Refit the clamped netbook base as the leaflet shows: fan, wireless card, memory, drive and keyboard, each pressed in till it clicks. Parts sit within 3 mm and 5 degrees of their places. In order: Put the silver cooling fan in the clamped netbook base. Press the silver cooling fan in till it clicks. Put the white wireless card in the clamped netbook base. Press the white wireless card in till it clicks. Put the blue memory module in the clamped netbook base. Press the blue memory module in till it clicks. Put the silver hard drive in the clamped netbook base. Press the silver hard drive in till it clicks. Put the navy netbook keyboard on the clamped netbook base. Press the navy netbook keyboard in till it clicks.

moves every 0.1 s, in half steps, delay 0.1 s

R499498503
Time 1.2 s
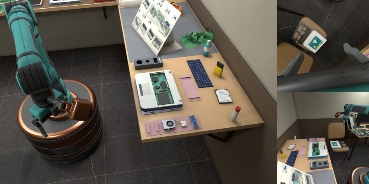C547 R421672371500600500551500586110

E491510
E468534
E437568
R499496503 E407600
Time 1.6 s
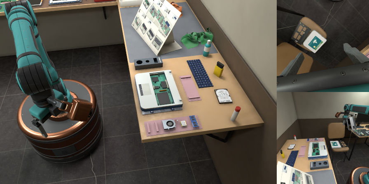C547 R421672371500600500551500586110

E387623
E381629
E391618
E416591
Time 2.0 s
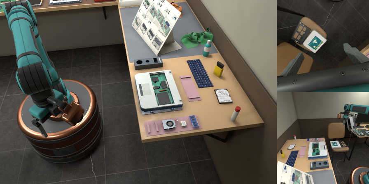C547 R421672371500600500551500586110

E449555
hold
hold
hold
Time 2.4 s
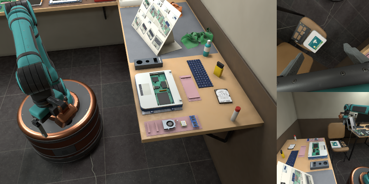C547 R421672371500600500552500586110

hold
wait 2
R511502507499498498463
R526506512497496495500
R553516519494490490500
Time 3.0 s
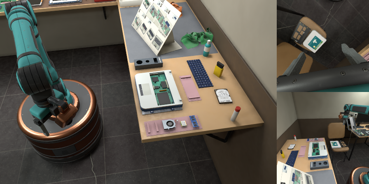C547 R422672371500600500551500586089

R579522528492486486500
R601530532490482483500
R615534536489482479500
R619536536488480477500
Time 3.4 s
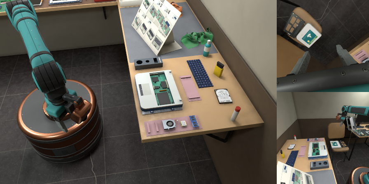C547 R436677375509600496544500590073

R620538539491480476500
R621538539492480475500
R621538540492480475500
R622536539493480475500
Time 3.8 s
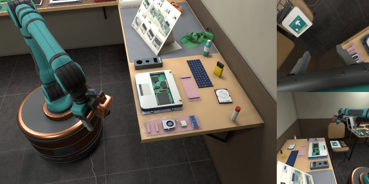C547 R457684381522597492533500595073

R621536540494478475500
R622538539495478474500
R622538539493480475500
R621538538494480475500
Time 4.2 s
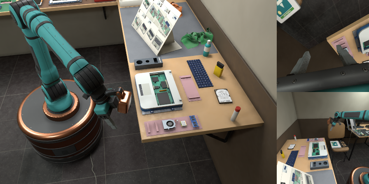C547 R478691388537593492520500598073

R621538538497480474500
R620536539498478474500
R620538539499478474500
R622538538497480474500
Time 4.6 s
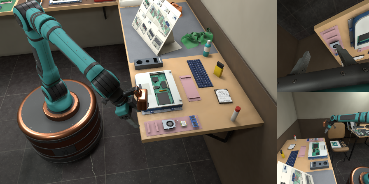C547 R500698394550586496508500600073

R621538536498480474500
R621538538501480474500
R618538537502480474500
R605544532503482478500
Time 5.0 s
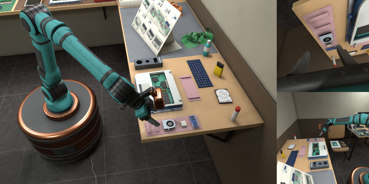C547 R521705400562578502496500600073

R585548527501484482500
R557548519501490486500
R531542511
R511526505
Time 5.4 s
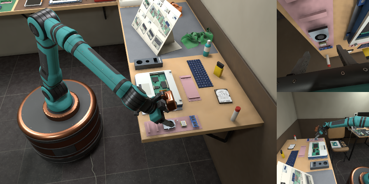C547 R535713405569572508488500599073

hold
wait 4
R500496502
R500494502
hold
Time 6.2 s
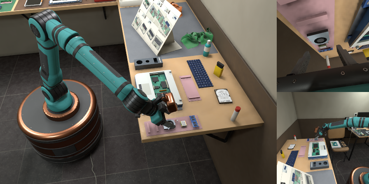C547 R536716405570571509488500599073

R498496502
hold
hold
R498502502500498500500
R498510502
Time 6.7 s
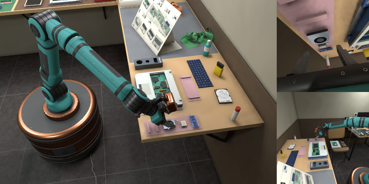C547 R536716405570571509488500599073

R498524500
R498532500500498500500
R498530500
R498522502
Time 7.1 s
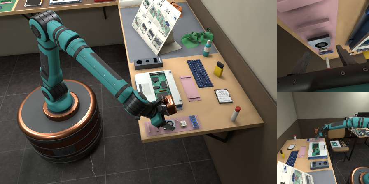C547 R535720405570571510486500599073

R498510502
hold
hold
R498498502498498500472
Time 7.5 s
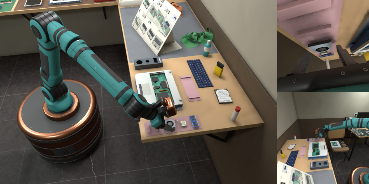C547 R535722405570571510486500599073

hold
hold
R500498502500500500500
R500494502
R500478502500500500495
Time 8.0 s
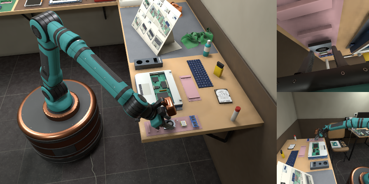C547 R535723405570571510485500599048

R498460502
R498446502
R498444502
R500458500
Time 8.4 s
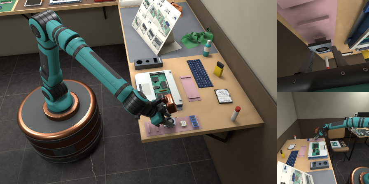C547 R535716405570571510485500599048

hold
hold
hold
hold
R497486510500506500500
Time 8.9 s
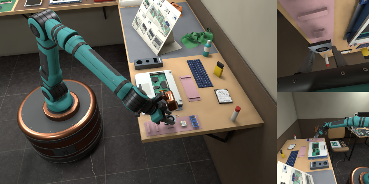C547 R535713405570571510485500599048

R495478519498512502500
R492478539495522505500
R489486557495532507500
R486492571495540512500
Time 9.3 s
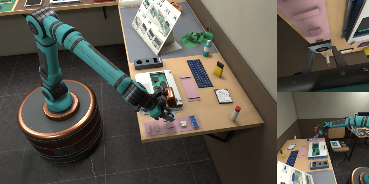C547 R535710409569572503494501600048

R483496577495544516500
R484496581495546518500
R484496582496548518500
R485496582497548517500
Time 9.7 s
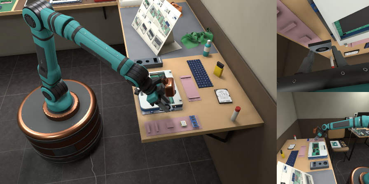C547 R532710422560578484520505598048

R484496580497548515500
R485496578498548513500
R483496578497550510500
R482496579496550506500
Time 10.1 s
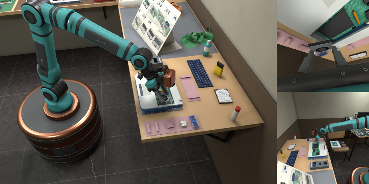C547 R530710436546583468546509588048

R483498579495548503500
R483498579494548502500
R483498579490546500500
R485496579487546498500
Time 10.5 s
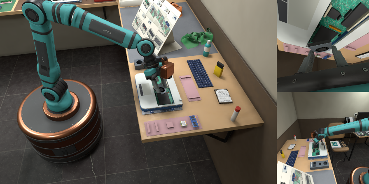C547 R527710450533582453569513571048

R485496580486546498500
R483498580484546497500
R483498579482544497500
R483498578482544499500
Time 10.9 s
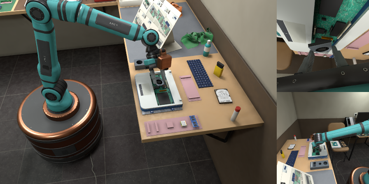C547 R524710463519577439586517548048

R483498577482544500500
R485506570486540503500
R485516561489536502500
R489526540493526502500
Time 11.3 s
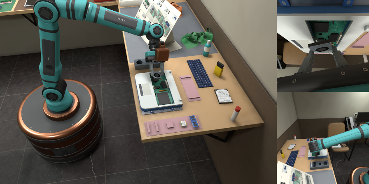C547 R522710477503570428595520524048

R492530525498516502500
R496522511
hold
hold
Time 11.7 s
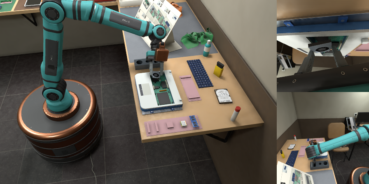C547 R521715481496568427597521514048

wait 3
R496498497
hold
R496498497
hold
hold
R498502500
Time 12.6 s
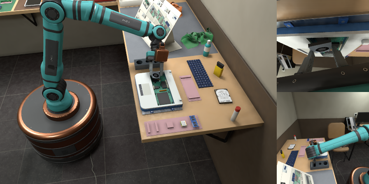C547 R521715481496568427597521514048

R496508499
R496514497
R496516497
R496512497
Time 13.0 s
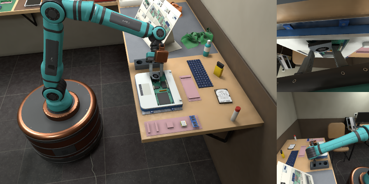C547 R521717481496568427597521514048

R498508500500500502500
R498504500
R498502500500500500515
R496500499500500500508
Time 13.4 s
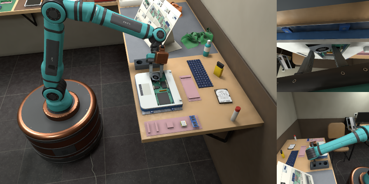C547 R521719481495568427596522514048

hold
hold
R498496500500500498500
R498492500502500486500
R496488499506500475500
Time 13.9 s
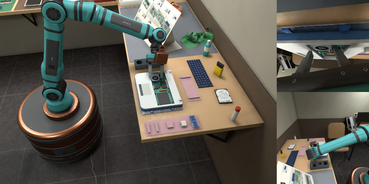C547 R521720481495568427597522514056

R494486499507502467500
R494486501507502467500
R496490501505500477500
hold
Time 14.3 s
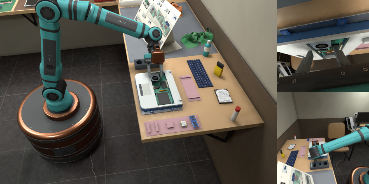C547 R520718481506570429599505514056

R498496500501500496500
hold
hold
R496500497500500500474
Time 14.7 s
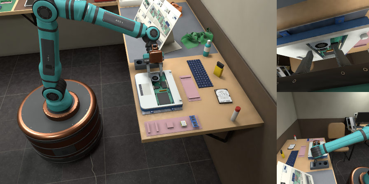C547 R520717481510571430599500514056

R496502497
R498504498
R498504500
R498506500
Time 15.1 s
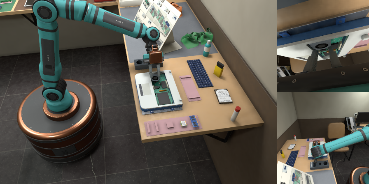C547 R520718481510571430599500514030

R496506499
R498506500
R498506500
R498504500
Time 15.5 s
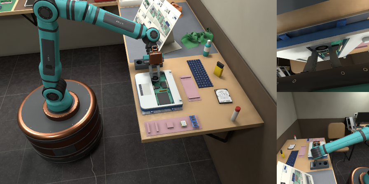C547 R520720481510571430599500514030

R498502500
R498492500
R498482500
R498470500
R496466499
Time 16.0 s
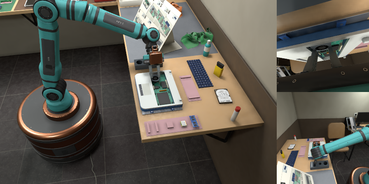C547 R521719481510571430599500514030

R496474499
hold
hold
hold
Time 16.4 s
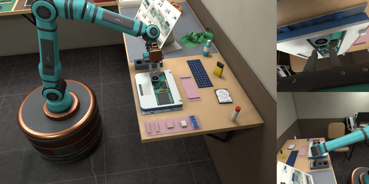C547 R520715481510571430599500514030

R501484492502504500520
R504474482504510501500
R514468457512524500500
R524474432520538500500
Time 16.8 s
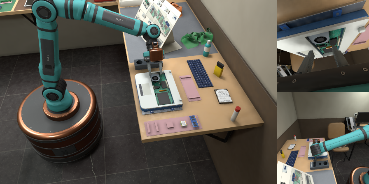C547 R521713480508571430599500512050

R536482407528554498500
R542490391532564497500
R544494381534570492500
R544496379534572488500
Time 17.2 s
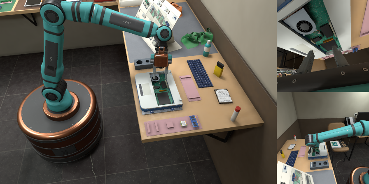C547 R526710466490581442599500483050

R544496377533572484500
R545498378531572481500
R545498378527570479500
R545498379525570476500
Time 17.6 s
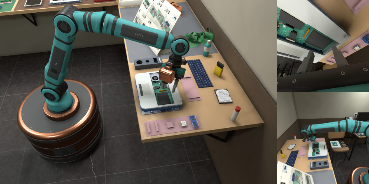C547 R535710445478592468582500443050

R545496378523570472500
R547496379520572470500
R543498382516570469500
R541504392513564470500
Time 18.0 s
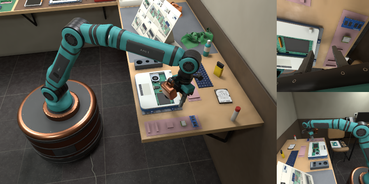C547 R543710424484598490551500414050

R532522414509550475500
R523540438504536480500
R511546466501522488500
R503540484
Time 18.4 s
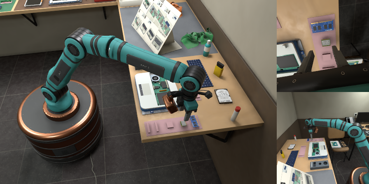C547 R550713408497600500520500402050

R501522496
hold
hold
hold
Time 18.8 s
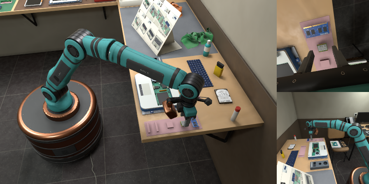C547 R551719405500600500515500401050

hold
hold
hold
R498498502
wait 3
R498502502
R498510502
R496522501
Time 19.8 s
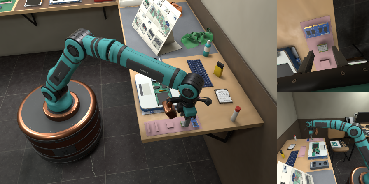C547 R550719406500600500515500401050

R496528501500502500500
R496528501
R496520501
R498510500
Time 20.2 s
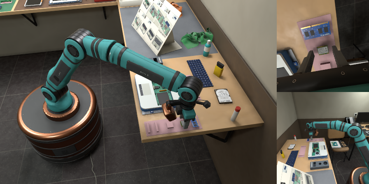C547 R550724406500600500514500401050

R498502500
hold
R498498502500500500476
hold
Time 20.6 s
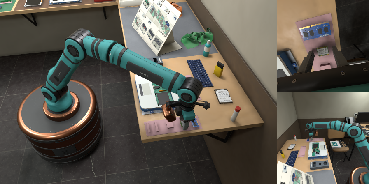C547 R550725406500600500514500401050

hold
hold
R500486500
R500468500500500498495
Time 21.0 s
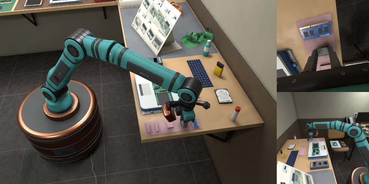C547 R550725406500600500514500401029

R498452500
R498442500
R498452502
R498470502
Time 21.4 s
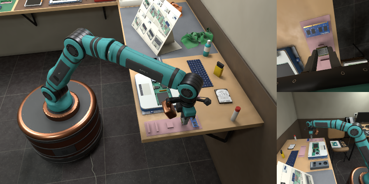C547 R550718406501600500514500401029

R498488502
hold
hold
R498486502500498500500
R495474507500490500500
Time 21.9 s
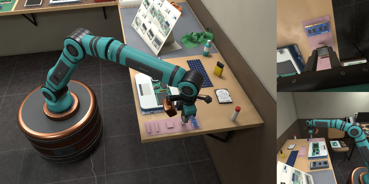C547 R550716406500600500514500401029

R489464519500472500500
R482466534500452500500
R476476548500430500500
R470486560500412500500
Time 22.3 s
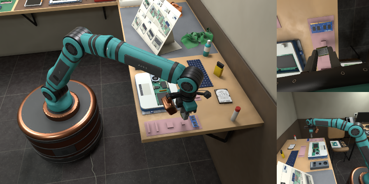C547 R549711408500600500528500404029

R468494567500402500500
R465496570500398500500
R466496570500396500500
R465496569500396500500
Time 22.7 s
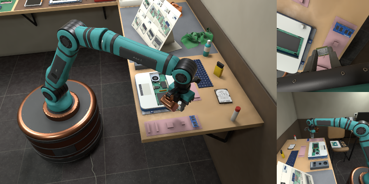C547 R544710419500600500575500434029

R466496569500396500500
R465498570500396500500
R464496569500396500500
R464498570500396500500
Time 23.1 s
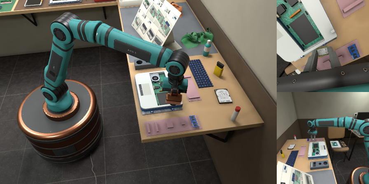C547 R538710431500600500600500491029

R466496568500396500500
R464498568500396500500
R464496569500396500500
R465496570500396500500
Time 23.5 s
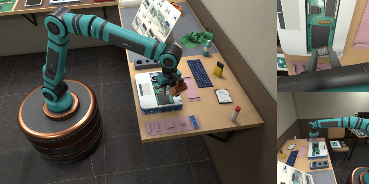C547 R532710443500600500586500551029

R466496568501396498500
R466498567502396499500
R465500564503400501500
R467504562501408502500
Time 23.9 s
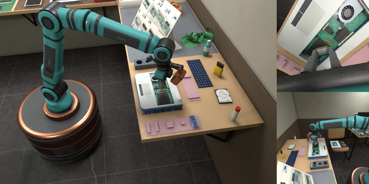C547 R527710455500600500539500592029

R475520550500426500500
R482538534500446500500
R488542520502470500500
R493538509
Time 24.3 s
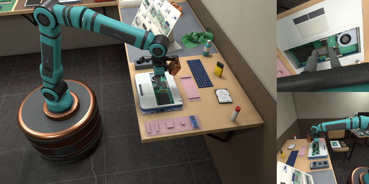C547 R522713464500600499492501600029

R498522502
R498510500
hold
hold
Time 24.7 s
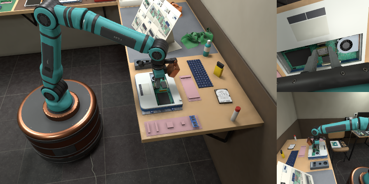C547 R522718465500600500486500599029

hold
R498502500
R498508500
R498514500
R498516500
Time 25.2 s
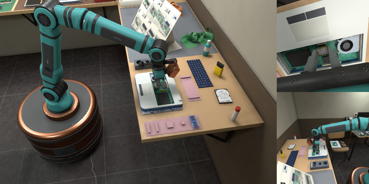C547 R522719466500600500486500599029

R496514499
R496508499
R496504499
R498500500498498500515
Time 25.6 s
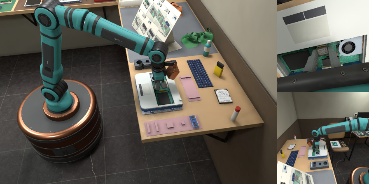C547 R521722465500600500486500599029

R498500500498498500506
hold
R498492500
R498486500
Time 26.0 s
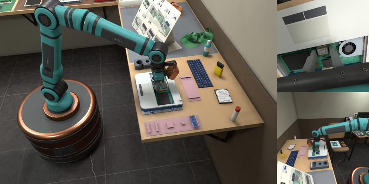C547 R521723465500600500486500599035

R498482500
R498482500
R498486500
hold
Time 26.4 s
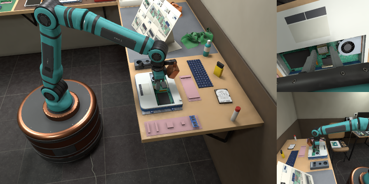C547 R521721465500600499486500599035

hold
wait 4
R496498497
hold
hold
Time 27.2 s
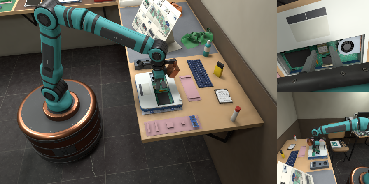C547 R521720465500600499486500599035

hold
R498500502500500498465
R498502502
R498504502
R500504500
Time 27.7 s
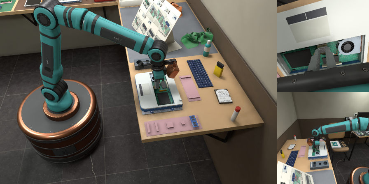C547 R521720465500600500486500599005

R500506500
R498506500
R498508500
R498506500
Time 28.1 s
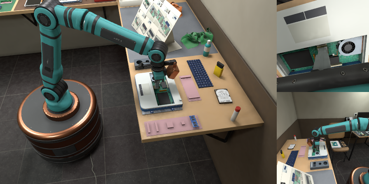C547 R521722465500600500486500599000

hold
R498502500
R498494500
R498482500
R498470500
R498464500
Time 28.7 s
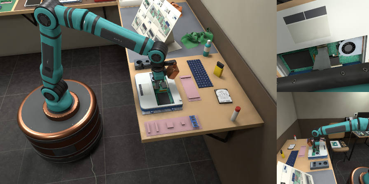C547 R521722465500600500486500599000

hold
R498488500
hold
hold
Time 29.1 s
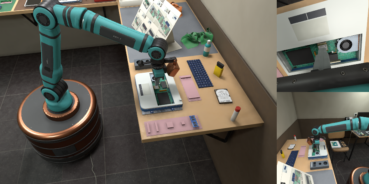C547 R521717465500600500486500599000

R498482498500500500540
R503468494500500498540
R515456478501500490540
R530456458505500482540
R550470433506500471540
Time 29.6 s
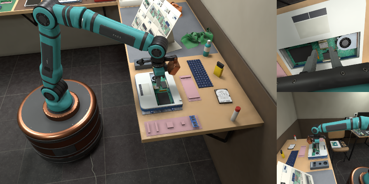C547 R522713464502600500486500599040

R567484413505500462527
R577494400506500456500
R582496395505500452500
R584496393505500452500
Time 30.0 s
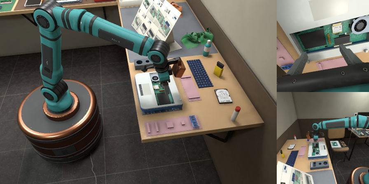C547 R533710451521598504485499599088

R585498393505500450500
R585496393505500450500
R583498391505500450500
R583498393505500452500
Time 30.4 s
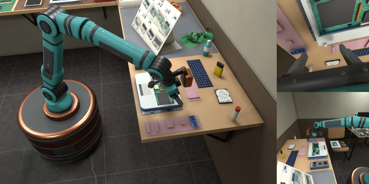C547 R548710433548588508485499599088

R581500395507500455500
R571512410506500458500
R556524428505500466500
R535534455501500478500
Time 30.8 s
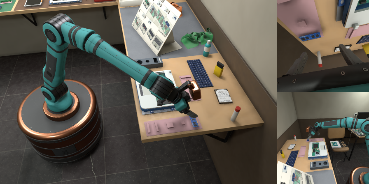C547 R562710415569572511484499599088

R518536478500502488500
R505524495
hold
R500500500500500498500
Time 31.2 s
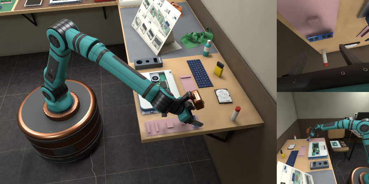C547 R567717409575565512485500599088

hold
hold
hold
hold
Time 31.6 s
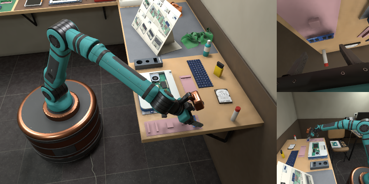C547 R567717409576564512485500599088

R498498502
hold
R499498504
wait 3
R498502502
R498510502
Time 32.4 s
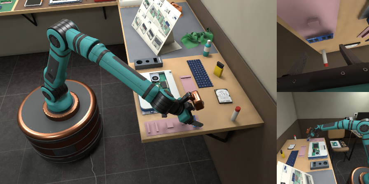C547 R567717409576564512485500599088

R498522502
R500530502500502500500
R500528502
R500520502
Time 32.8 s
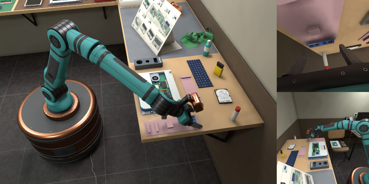C547 R567721409576564511486500599088

R498510502
hold
hold
R500496502500500500476
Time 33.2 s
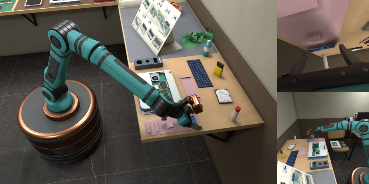C547 R567724409576564511486500599088

hold
hold
hold
R498494500
R498478500500500500495
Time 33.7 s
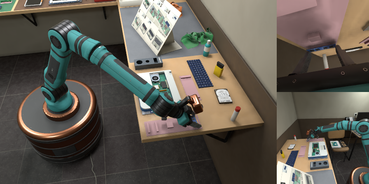C547 R567724409576564511486500599067

R498460500
R498446502
R498444502
R498460502
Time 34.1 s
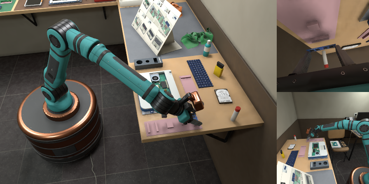C547 R567717409576564511486500599067

hold
hold
hold
R495486509
R489476523
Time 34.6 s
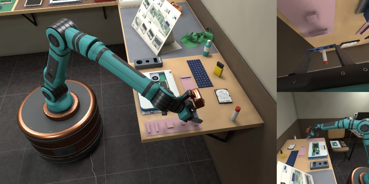C547 R567714409576564511486500599067

R475472545
R464476568
R453486588
R447492602
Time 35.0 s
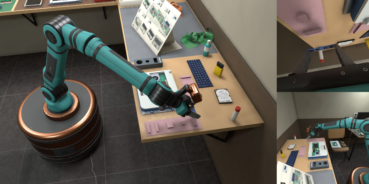C547 R564710416576564511486500599067

R442496609
R442498611
R440498609
R442498609
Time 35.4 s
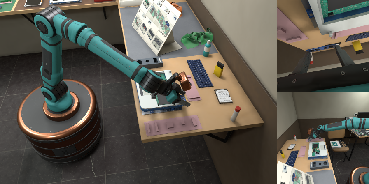C547 R555710434576564511486500599067

R440498609
R440498611
R442498609
R445502603
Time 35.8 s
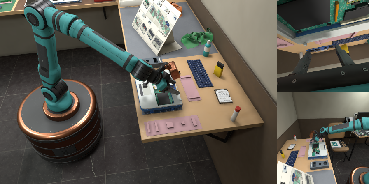C547 R545710453576564511486500599067

R454514586
R462528567
R476536541
R487532522
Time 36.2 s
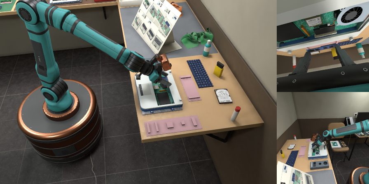C547 R537712469576564511486500599067

R495520507
hold
hold
hold
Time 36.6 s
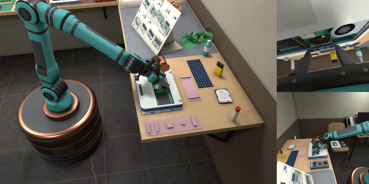C547 R535717471576564511486500599067

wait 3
R498496500
hold
hold
R498504500
R498510500
R498516500
R498516500
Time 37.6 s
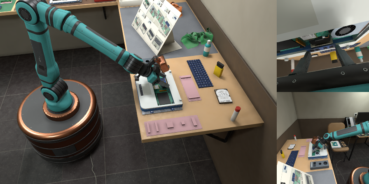C547 R535718471576564511486500599067

R498512500
R498508500
hold
R498502500500500500514
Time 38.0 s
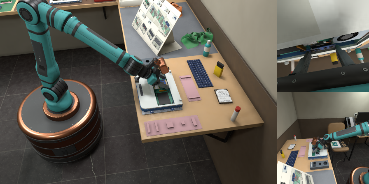C547 R535720471576564511486500599067

R498500500500500500506
hold
R496490501
R496484501
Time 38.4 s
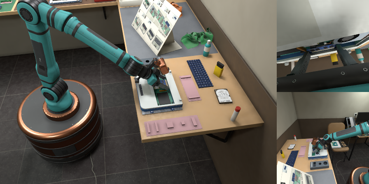C547 R535721471576564511486500599073

R492480501
R488484498
R488486498
R490490499
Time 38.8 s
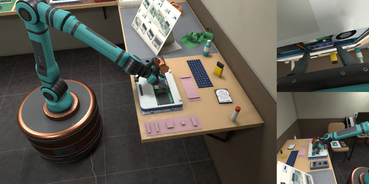C547 R534719471576564511486500599073

R494494499
hold
hold
R498500500500500500460
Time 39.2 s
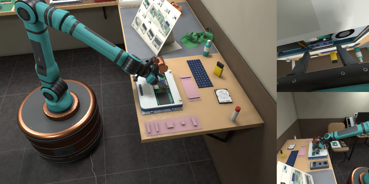C547 R533718471576564511486500599073

R498502500500500500460
R498504502500500500470
R498504502
R498506502
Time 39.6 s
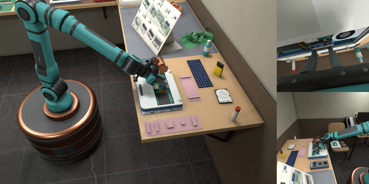C547 R533718471576564511486500599030

R498506500
R498508500
R498508500
hold
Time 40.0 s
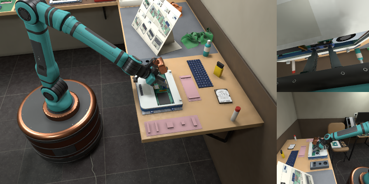C547 R533720471576564511486500599030

R498502500
R498492500
R498480500
R498470502
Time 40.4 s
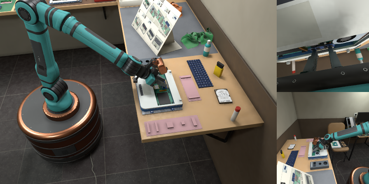C547 R533720471576564511486500599030

R498466502
R498474502
hold
hold
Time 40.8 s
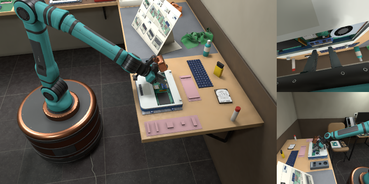C547 R533716471576564511486500599030

hold
hold
R504486499498500500540
R513474496498500500540
R536468489500502498540
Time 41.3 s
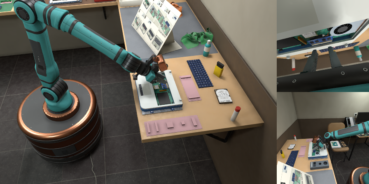C547 R533715471576565511486500599036

R561470482500502498540
R588480474500504498534
R607488470
R617494467500504498500
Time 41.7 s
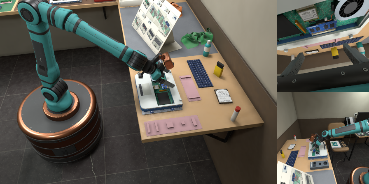C547 R543710468576564510487500599110

R621496467500504498500
R623496467500504498500
R623496466500504498500
R622496465500506498500
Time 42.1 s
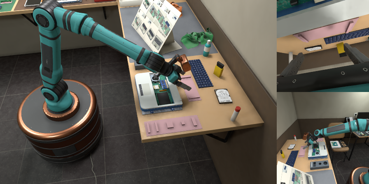C547 R564710462576564508489500599110

R620496466
R622496467500504498500
R621496466500504498500
R619496468500504496500
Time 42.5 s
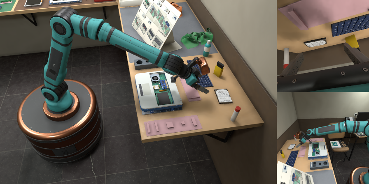C547 R585710456577564507492500600110

R611500468498504496500
R590514474
R567532480500504498500
R539538486
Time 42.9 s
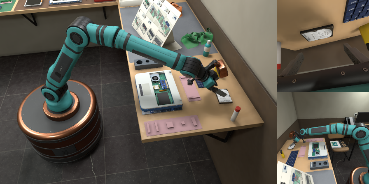C547 R605711451577563505494500600110

R516534493500502498500
R502520498
hold
R498502500
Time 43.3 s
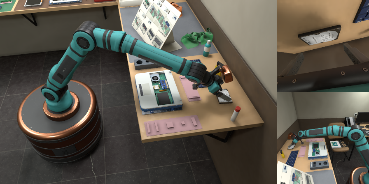C547 R611717450578563504495500600110

hold
hold
R498502500
R498508500
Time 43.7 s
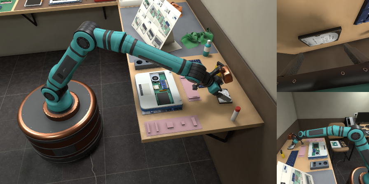C547 R611718450578563504495500600110

R500520502
R502528502
R502528504500502500500
R500520502
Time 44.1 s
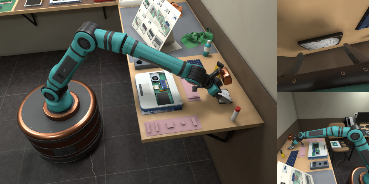C547 R611722450578563504495500600110

R498508502
R498502500
hold
R498498500500500500483
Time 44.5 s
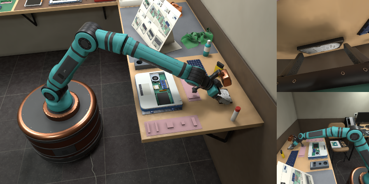C547 R611724450578563503496500600110

hold
hold
hold
R498492500
R498470500500500500492
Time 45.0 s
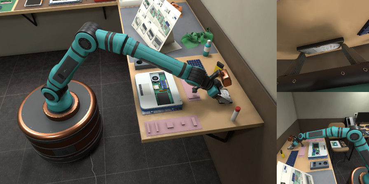C547 R611725450578563503496500600099

R498446500
R496428500
R496426500
R496448500
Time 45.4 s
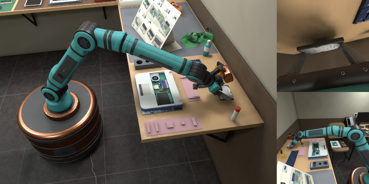C547 R611716450577563503496500600099

R498472498
hold
hold
hold
R484488499
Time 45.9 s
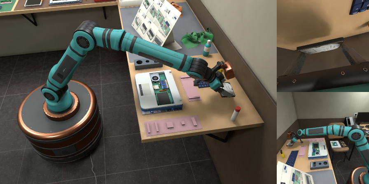C547 R611712450577563503496500600099

R468482499498498498500
R438480498
R410486494498496500500
R386492493496496500500
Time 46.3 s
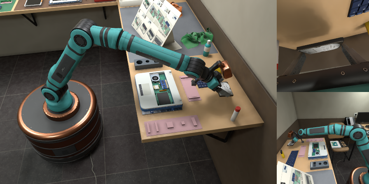C547 R607710450578563503495501600099

R374496492496496500500
R368496494496496502500
R366498493496496502500
R366498493496496502500
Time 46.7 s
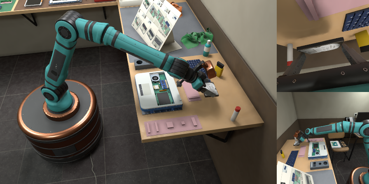C547 R587710449578562504493503600099

R366498494496494500500
R366498495496494500500
R366498494496494502500
R368498493496496502500
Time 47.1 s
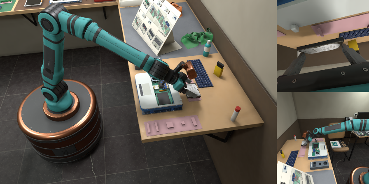C547 R564710448578562504490506599099

R370498492496496502500
R380504494496496500500
R396512496
R426524499498498502500
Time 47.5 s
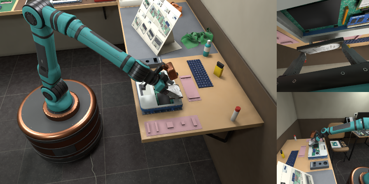C547 R541710447578562505487508599099

R454528498498498502500
R478522499
hold
hold
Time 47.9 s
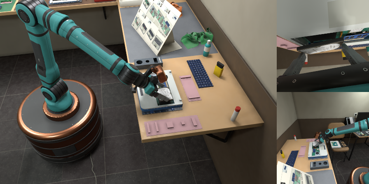C547 R531714446578563505486509599099

hold
hold
R500502502
R500510502
R500514502
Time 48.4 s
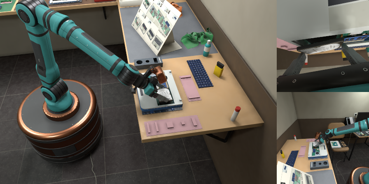C547 R531715446578563505486510599099

R498516500
R498510500
R498506500
R498502502
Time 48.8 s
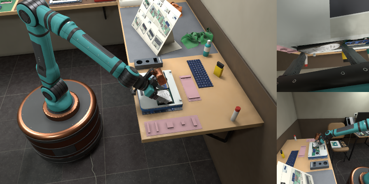C547 R531718446578563505486509599099

R498502502500500500514
R498500502500500500506
hold
hold
hold
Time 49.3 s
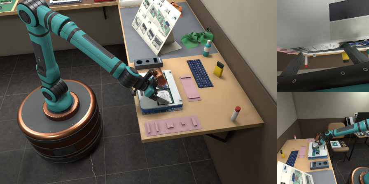C547 R531719446578563505486509599110

R498498500500500500505
hold
hold
hold
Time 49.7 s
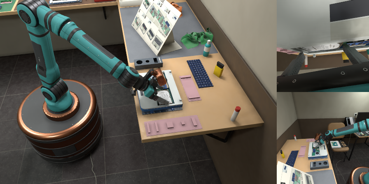C547 R531719446578563505486509599105

R498494500506500501500
R498490500510500501500
R498486500514500502500
R498486500514500502500
R498490500
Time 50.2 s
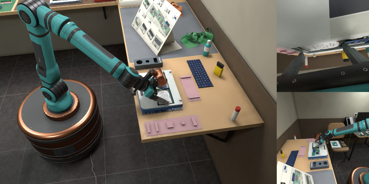C547 R531718446577563508486505599105

R498494500
hold
hold
R498500500500500498460
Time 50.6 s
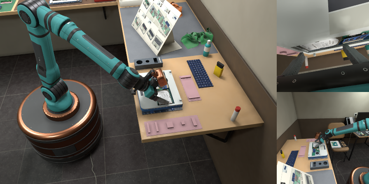C547 R531717446577563511486500599105

R498502500500500498460
R498504500500500500465
R500504502
R500506502
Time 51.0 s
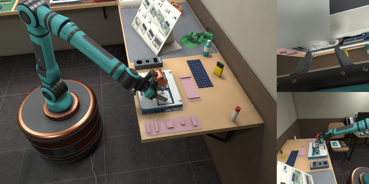C547 R531718446577563511486500599060

R498508502
R498508500
R498506500
hold
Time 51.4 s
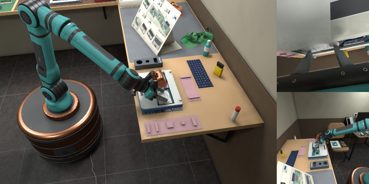C547 R531719446577563511486500599060

hold
R500492502500500500500
R500480502
R498470502
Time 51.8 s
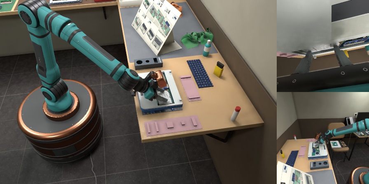C547 R531719446577563511486500599060

R498466502
R498474500
hold
hold
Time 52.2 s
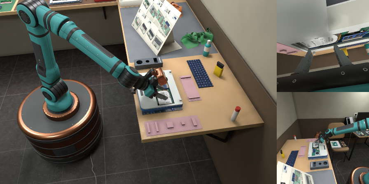C547 R531715446577563511486500599060

hold
R501484504500502500540
R505474507500506502540
R514470516499512504538
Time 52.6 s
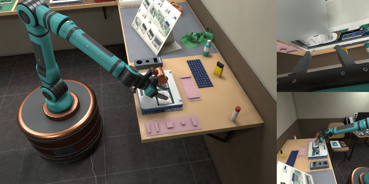C547 R531713446577563510487500599079

R521476523499520506500
R531486530499526510500
R535492535499532512500
R539496537501534514500
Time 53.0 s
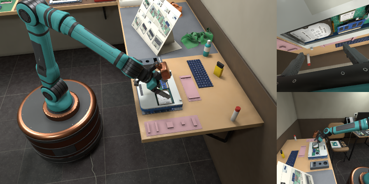C547 R536710450574567501499500600106

R540496540502534514500
R540496537503534516500
R541494538502534516500
R540496536503534516500
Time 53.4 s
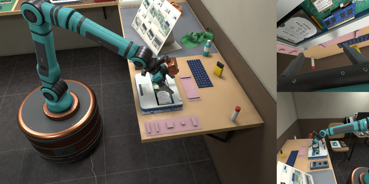C547 R543710457567574488519499598106

R539498537503534516500
R539496537506536513500
R539496536506536511500
R540496536504536509500
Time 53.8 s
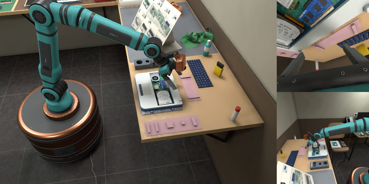C547 R550710463556580477539500592106

R538496535504534509500
R538496539504534507500
R538496538503534505500
R539496537502534503500
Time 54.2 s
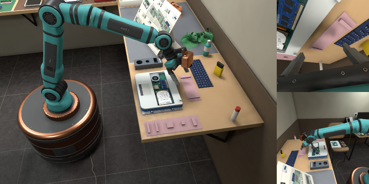C547 R557710470546583468557500582106

R539498536501534502500
R539498535500534500500
R539498537499534499500
R540496537497534497500
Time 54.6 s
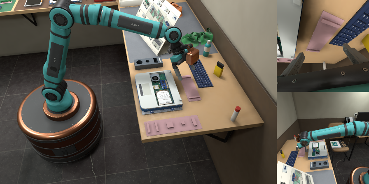C547 R564710476537584460573500569106

R539496537496532496500
R540496537494532495500
R539498538492534494500
R538498537492534495500
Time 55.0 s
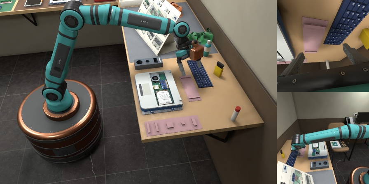C547 R572710483530582451585500553106

R539498537491534495500
R538496535491534495500
R538498537493534497500
R538498534494532498500
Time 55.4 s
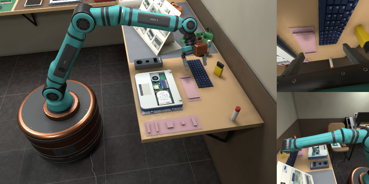C547 R579710489521578441594500534106

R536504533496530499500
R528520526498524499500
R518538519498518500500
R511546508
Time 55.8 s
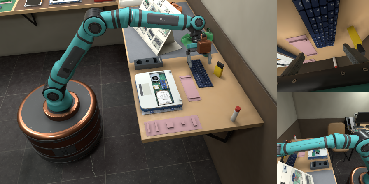C547 R585712495511577437598500517106

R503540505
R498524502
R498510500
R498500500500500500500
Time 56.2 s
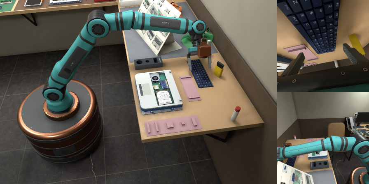C547 R586719496510576436599500515106

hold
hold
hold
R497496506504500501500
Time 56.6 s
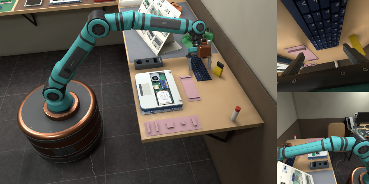C547 R586719496509576436599500514106

R498496514508500501500
R502496531518502503500
R504498545526502504500
R504498555530502504500
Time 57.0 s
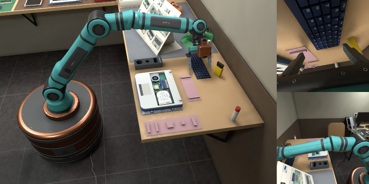C547 R587719499508580441599500514106

R505498555530500504500
R502498545526500504500
R500498530520500503500
R500498516
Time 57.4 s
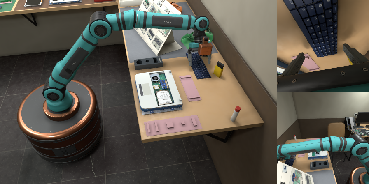C547 R587719508506589455599500514106

hold
R498496502
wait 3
R497500504
R499502508502500498500
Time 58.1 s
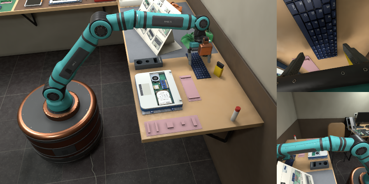C547 R588719509505591458599500513106

R500508516506500499500
R499510520508500501500
R499512520508500501500
R498512514
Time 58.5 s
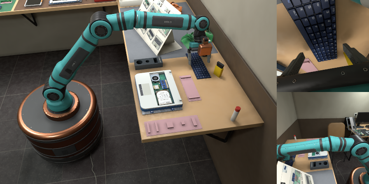C547 R588721512506592460599500513106

R497514508
R497518504502500500500
R498516502
R498514500
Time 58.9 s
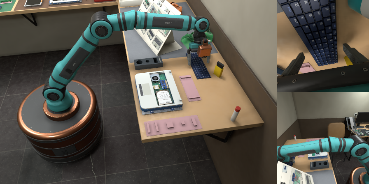C547 R588724514505593463599500513106

hold
hold
hold
R498496500500500500473
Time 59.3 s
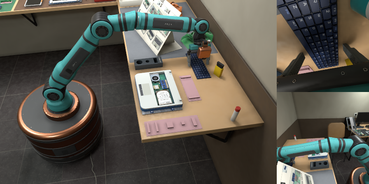C547 R588726514505593463599500513106

hold
hold
hold
R496484499
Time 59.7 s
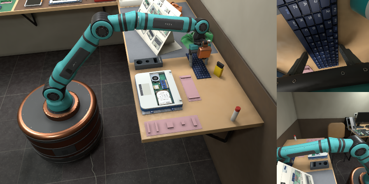C547 R588726514505593463599500513085

R496460499
R496436499500500498490
R496426499
R498436498
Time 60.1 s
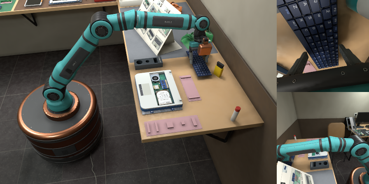C547 R588720514505593463599500513085

R498462498
hold
hold
hold
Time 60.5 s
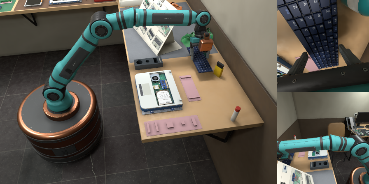C547 R588714514505593463599500513085

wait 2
R491486495
R480476485
R460470466
R442474450
R424482435
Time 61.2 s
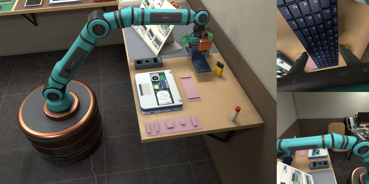C547 R584711510505593463599500513085

R413490426
R408494421
R406496419
R406496419
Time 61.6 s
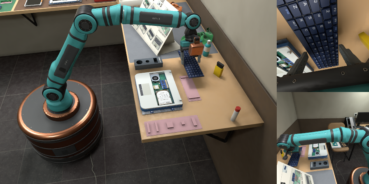C547 R570710497506593463599499514085

R404496418
R404496418
R404496418
R406496419500500502500
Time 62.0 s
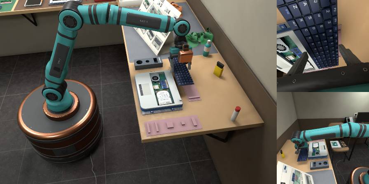C547 R554710483506593463599499513085

R406496419
R408496419
R410498421
R422510433
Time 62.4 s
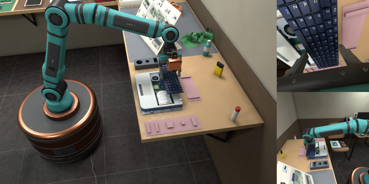C547 R538710469505593463599500514085

R438524449
R460532468
R478530483500498500500
R491518493
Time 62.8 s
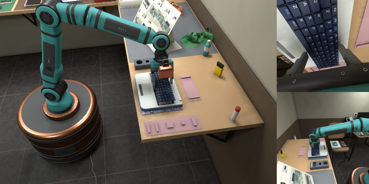C547 R528714461505593463599500514085

hold
hold
hold
R496500499
R496504499
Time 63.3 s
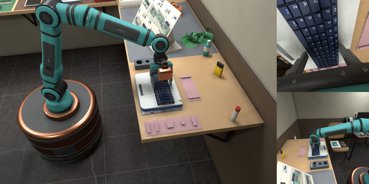C547 R528716460505593463599500514085

R496506499
R498506500
R498506500
R498504500
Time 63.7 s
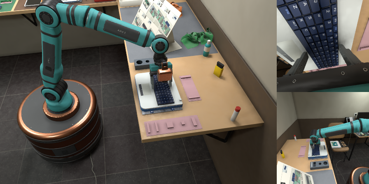C547 R527718460505593463599500514085

R498502500
R498500500
hold
hold
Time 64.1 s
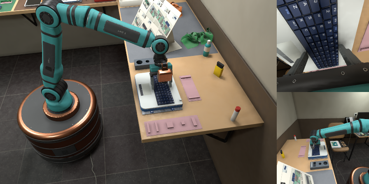C547 R528719460505593463599500514085

hold
R498498500500500500514
R498498500500500500506
hold
hold
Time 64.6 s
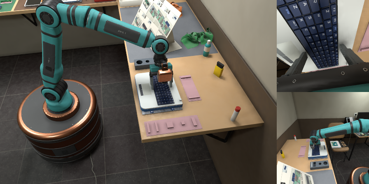C547 R528719460505593463599500514091

R496494497
R496490497
R496486497
R498486500
R498488500
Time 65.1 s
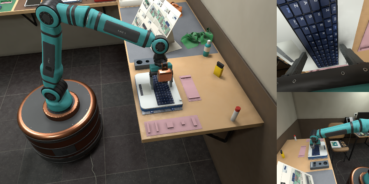C547 R527718460505593463599500514091

hold
R498494500
hold
hold
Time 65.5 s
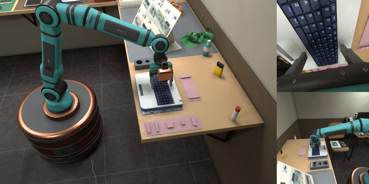C547 R528717460505593463599500514091

hold
R496500499498500498460
R496502499498500498460
R498504500500500500463
R498504500
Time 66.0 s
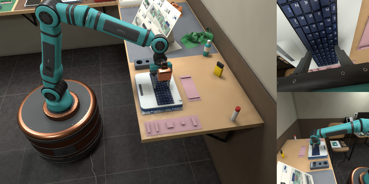C547 R527717460506593463599500514053

R498506498
R498506500
R498506500
R498506500
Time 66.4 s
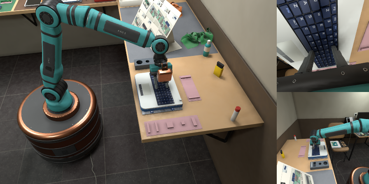C547 R527719460505593463599500514048

hold
hold
R498492500
R498480500
R498470500
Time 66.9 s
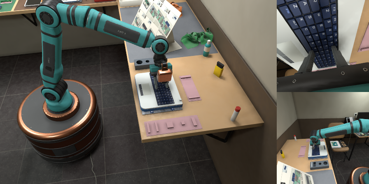C547 R528719460505593463599500514048

R496466499
R496474499
hold
hold
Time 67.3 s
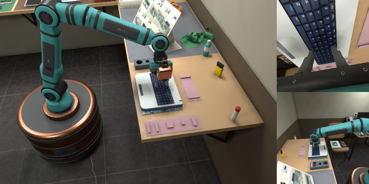C547 R527714460505593463599500514048

hold
R492488501500502498540
R485476504500502498540
R471454508500500500540
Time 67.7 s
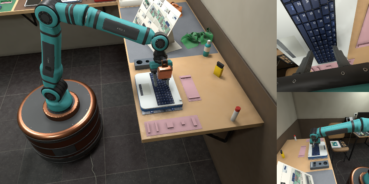C547 R527713460505593463599500514065

R460434511500500500534
R447414515
R441404516
R441404518
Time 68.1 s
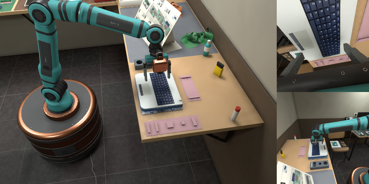C547 R520702462505593463599500514110

R445414515
R460434513
R471454508
R483476504
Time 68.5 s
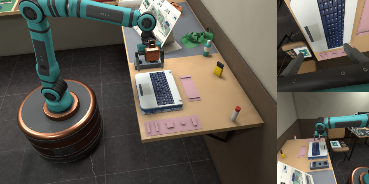C547 R512688465506593463599499514110

hold
hold
hold
hold
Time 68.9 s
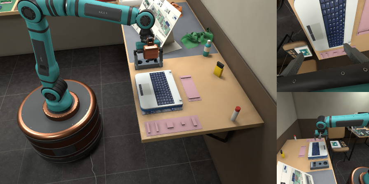C547 R511686465505593463599500514110

hold
hold
hold
hold
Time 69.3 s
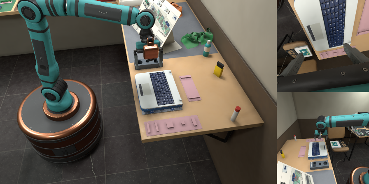C547 R511686465505593463599500514110

hold
hold
hold
hold
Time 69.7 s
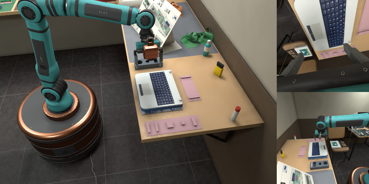C547 R511686465505593463599500514110

done
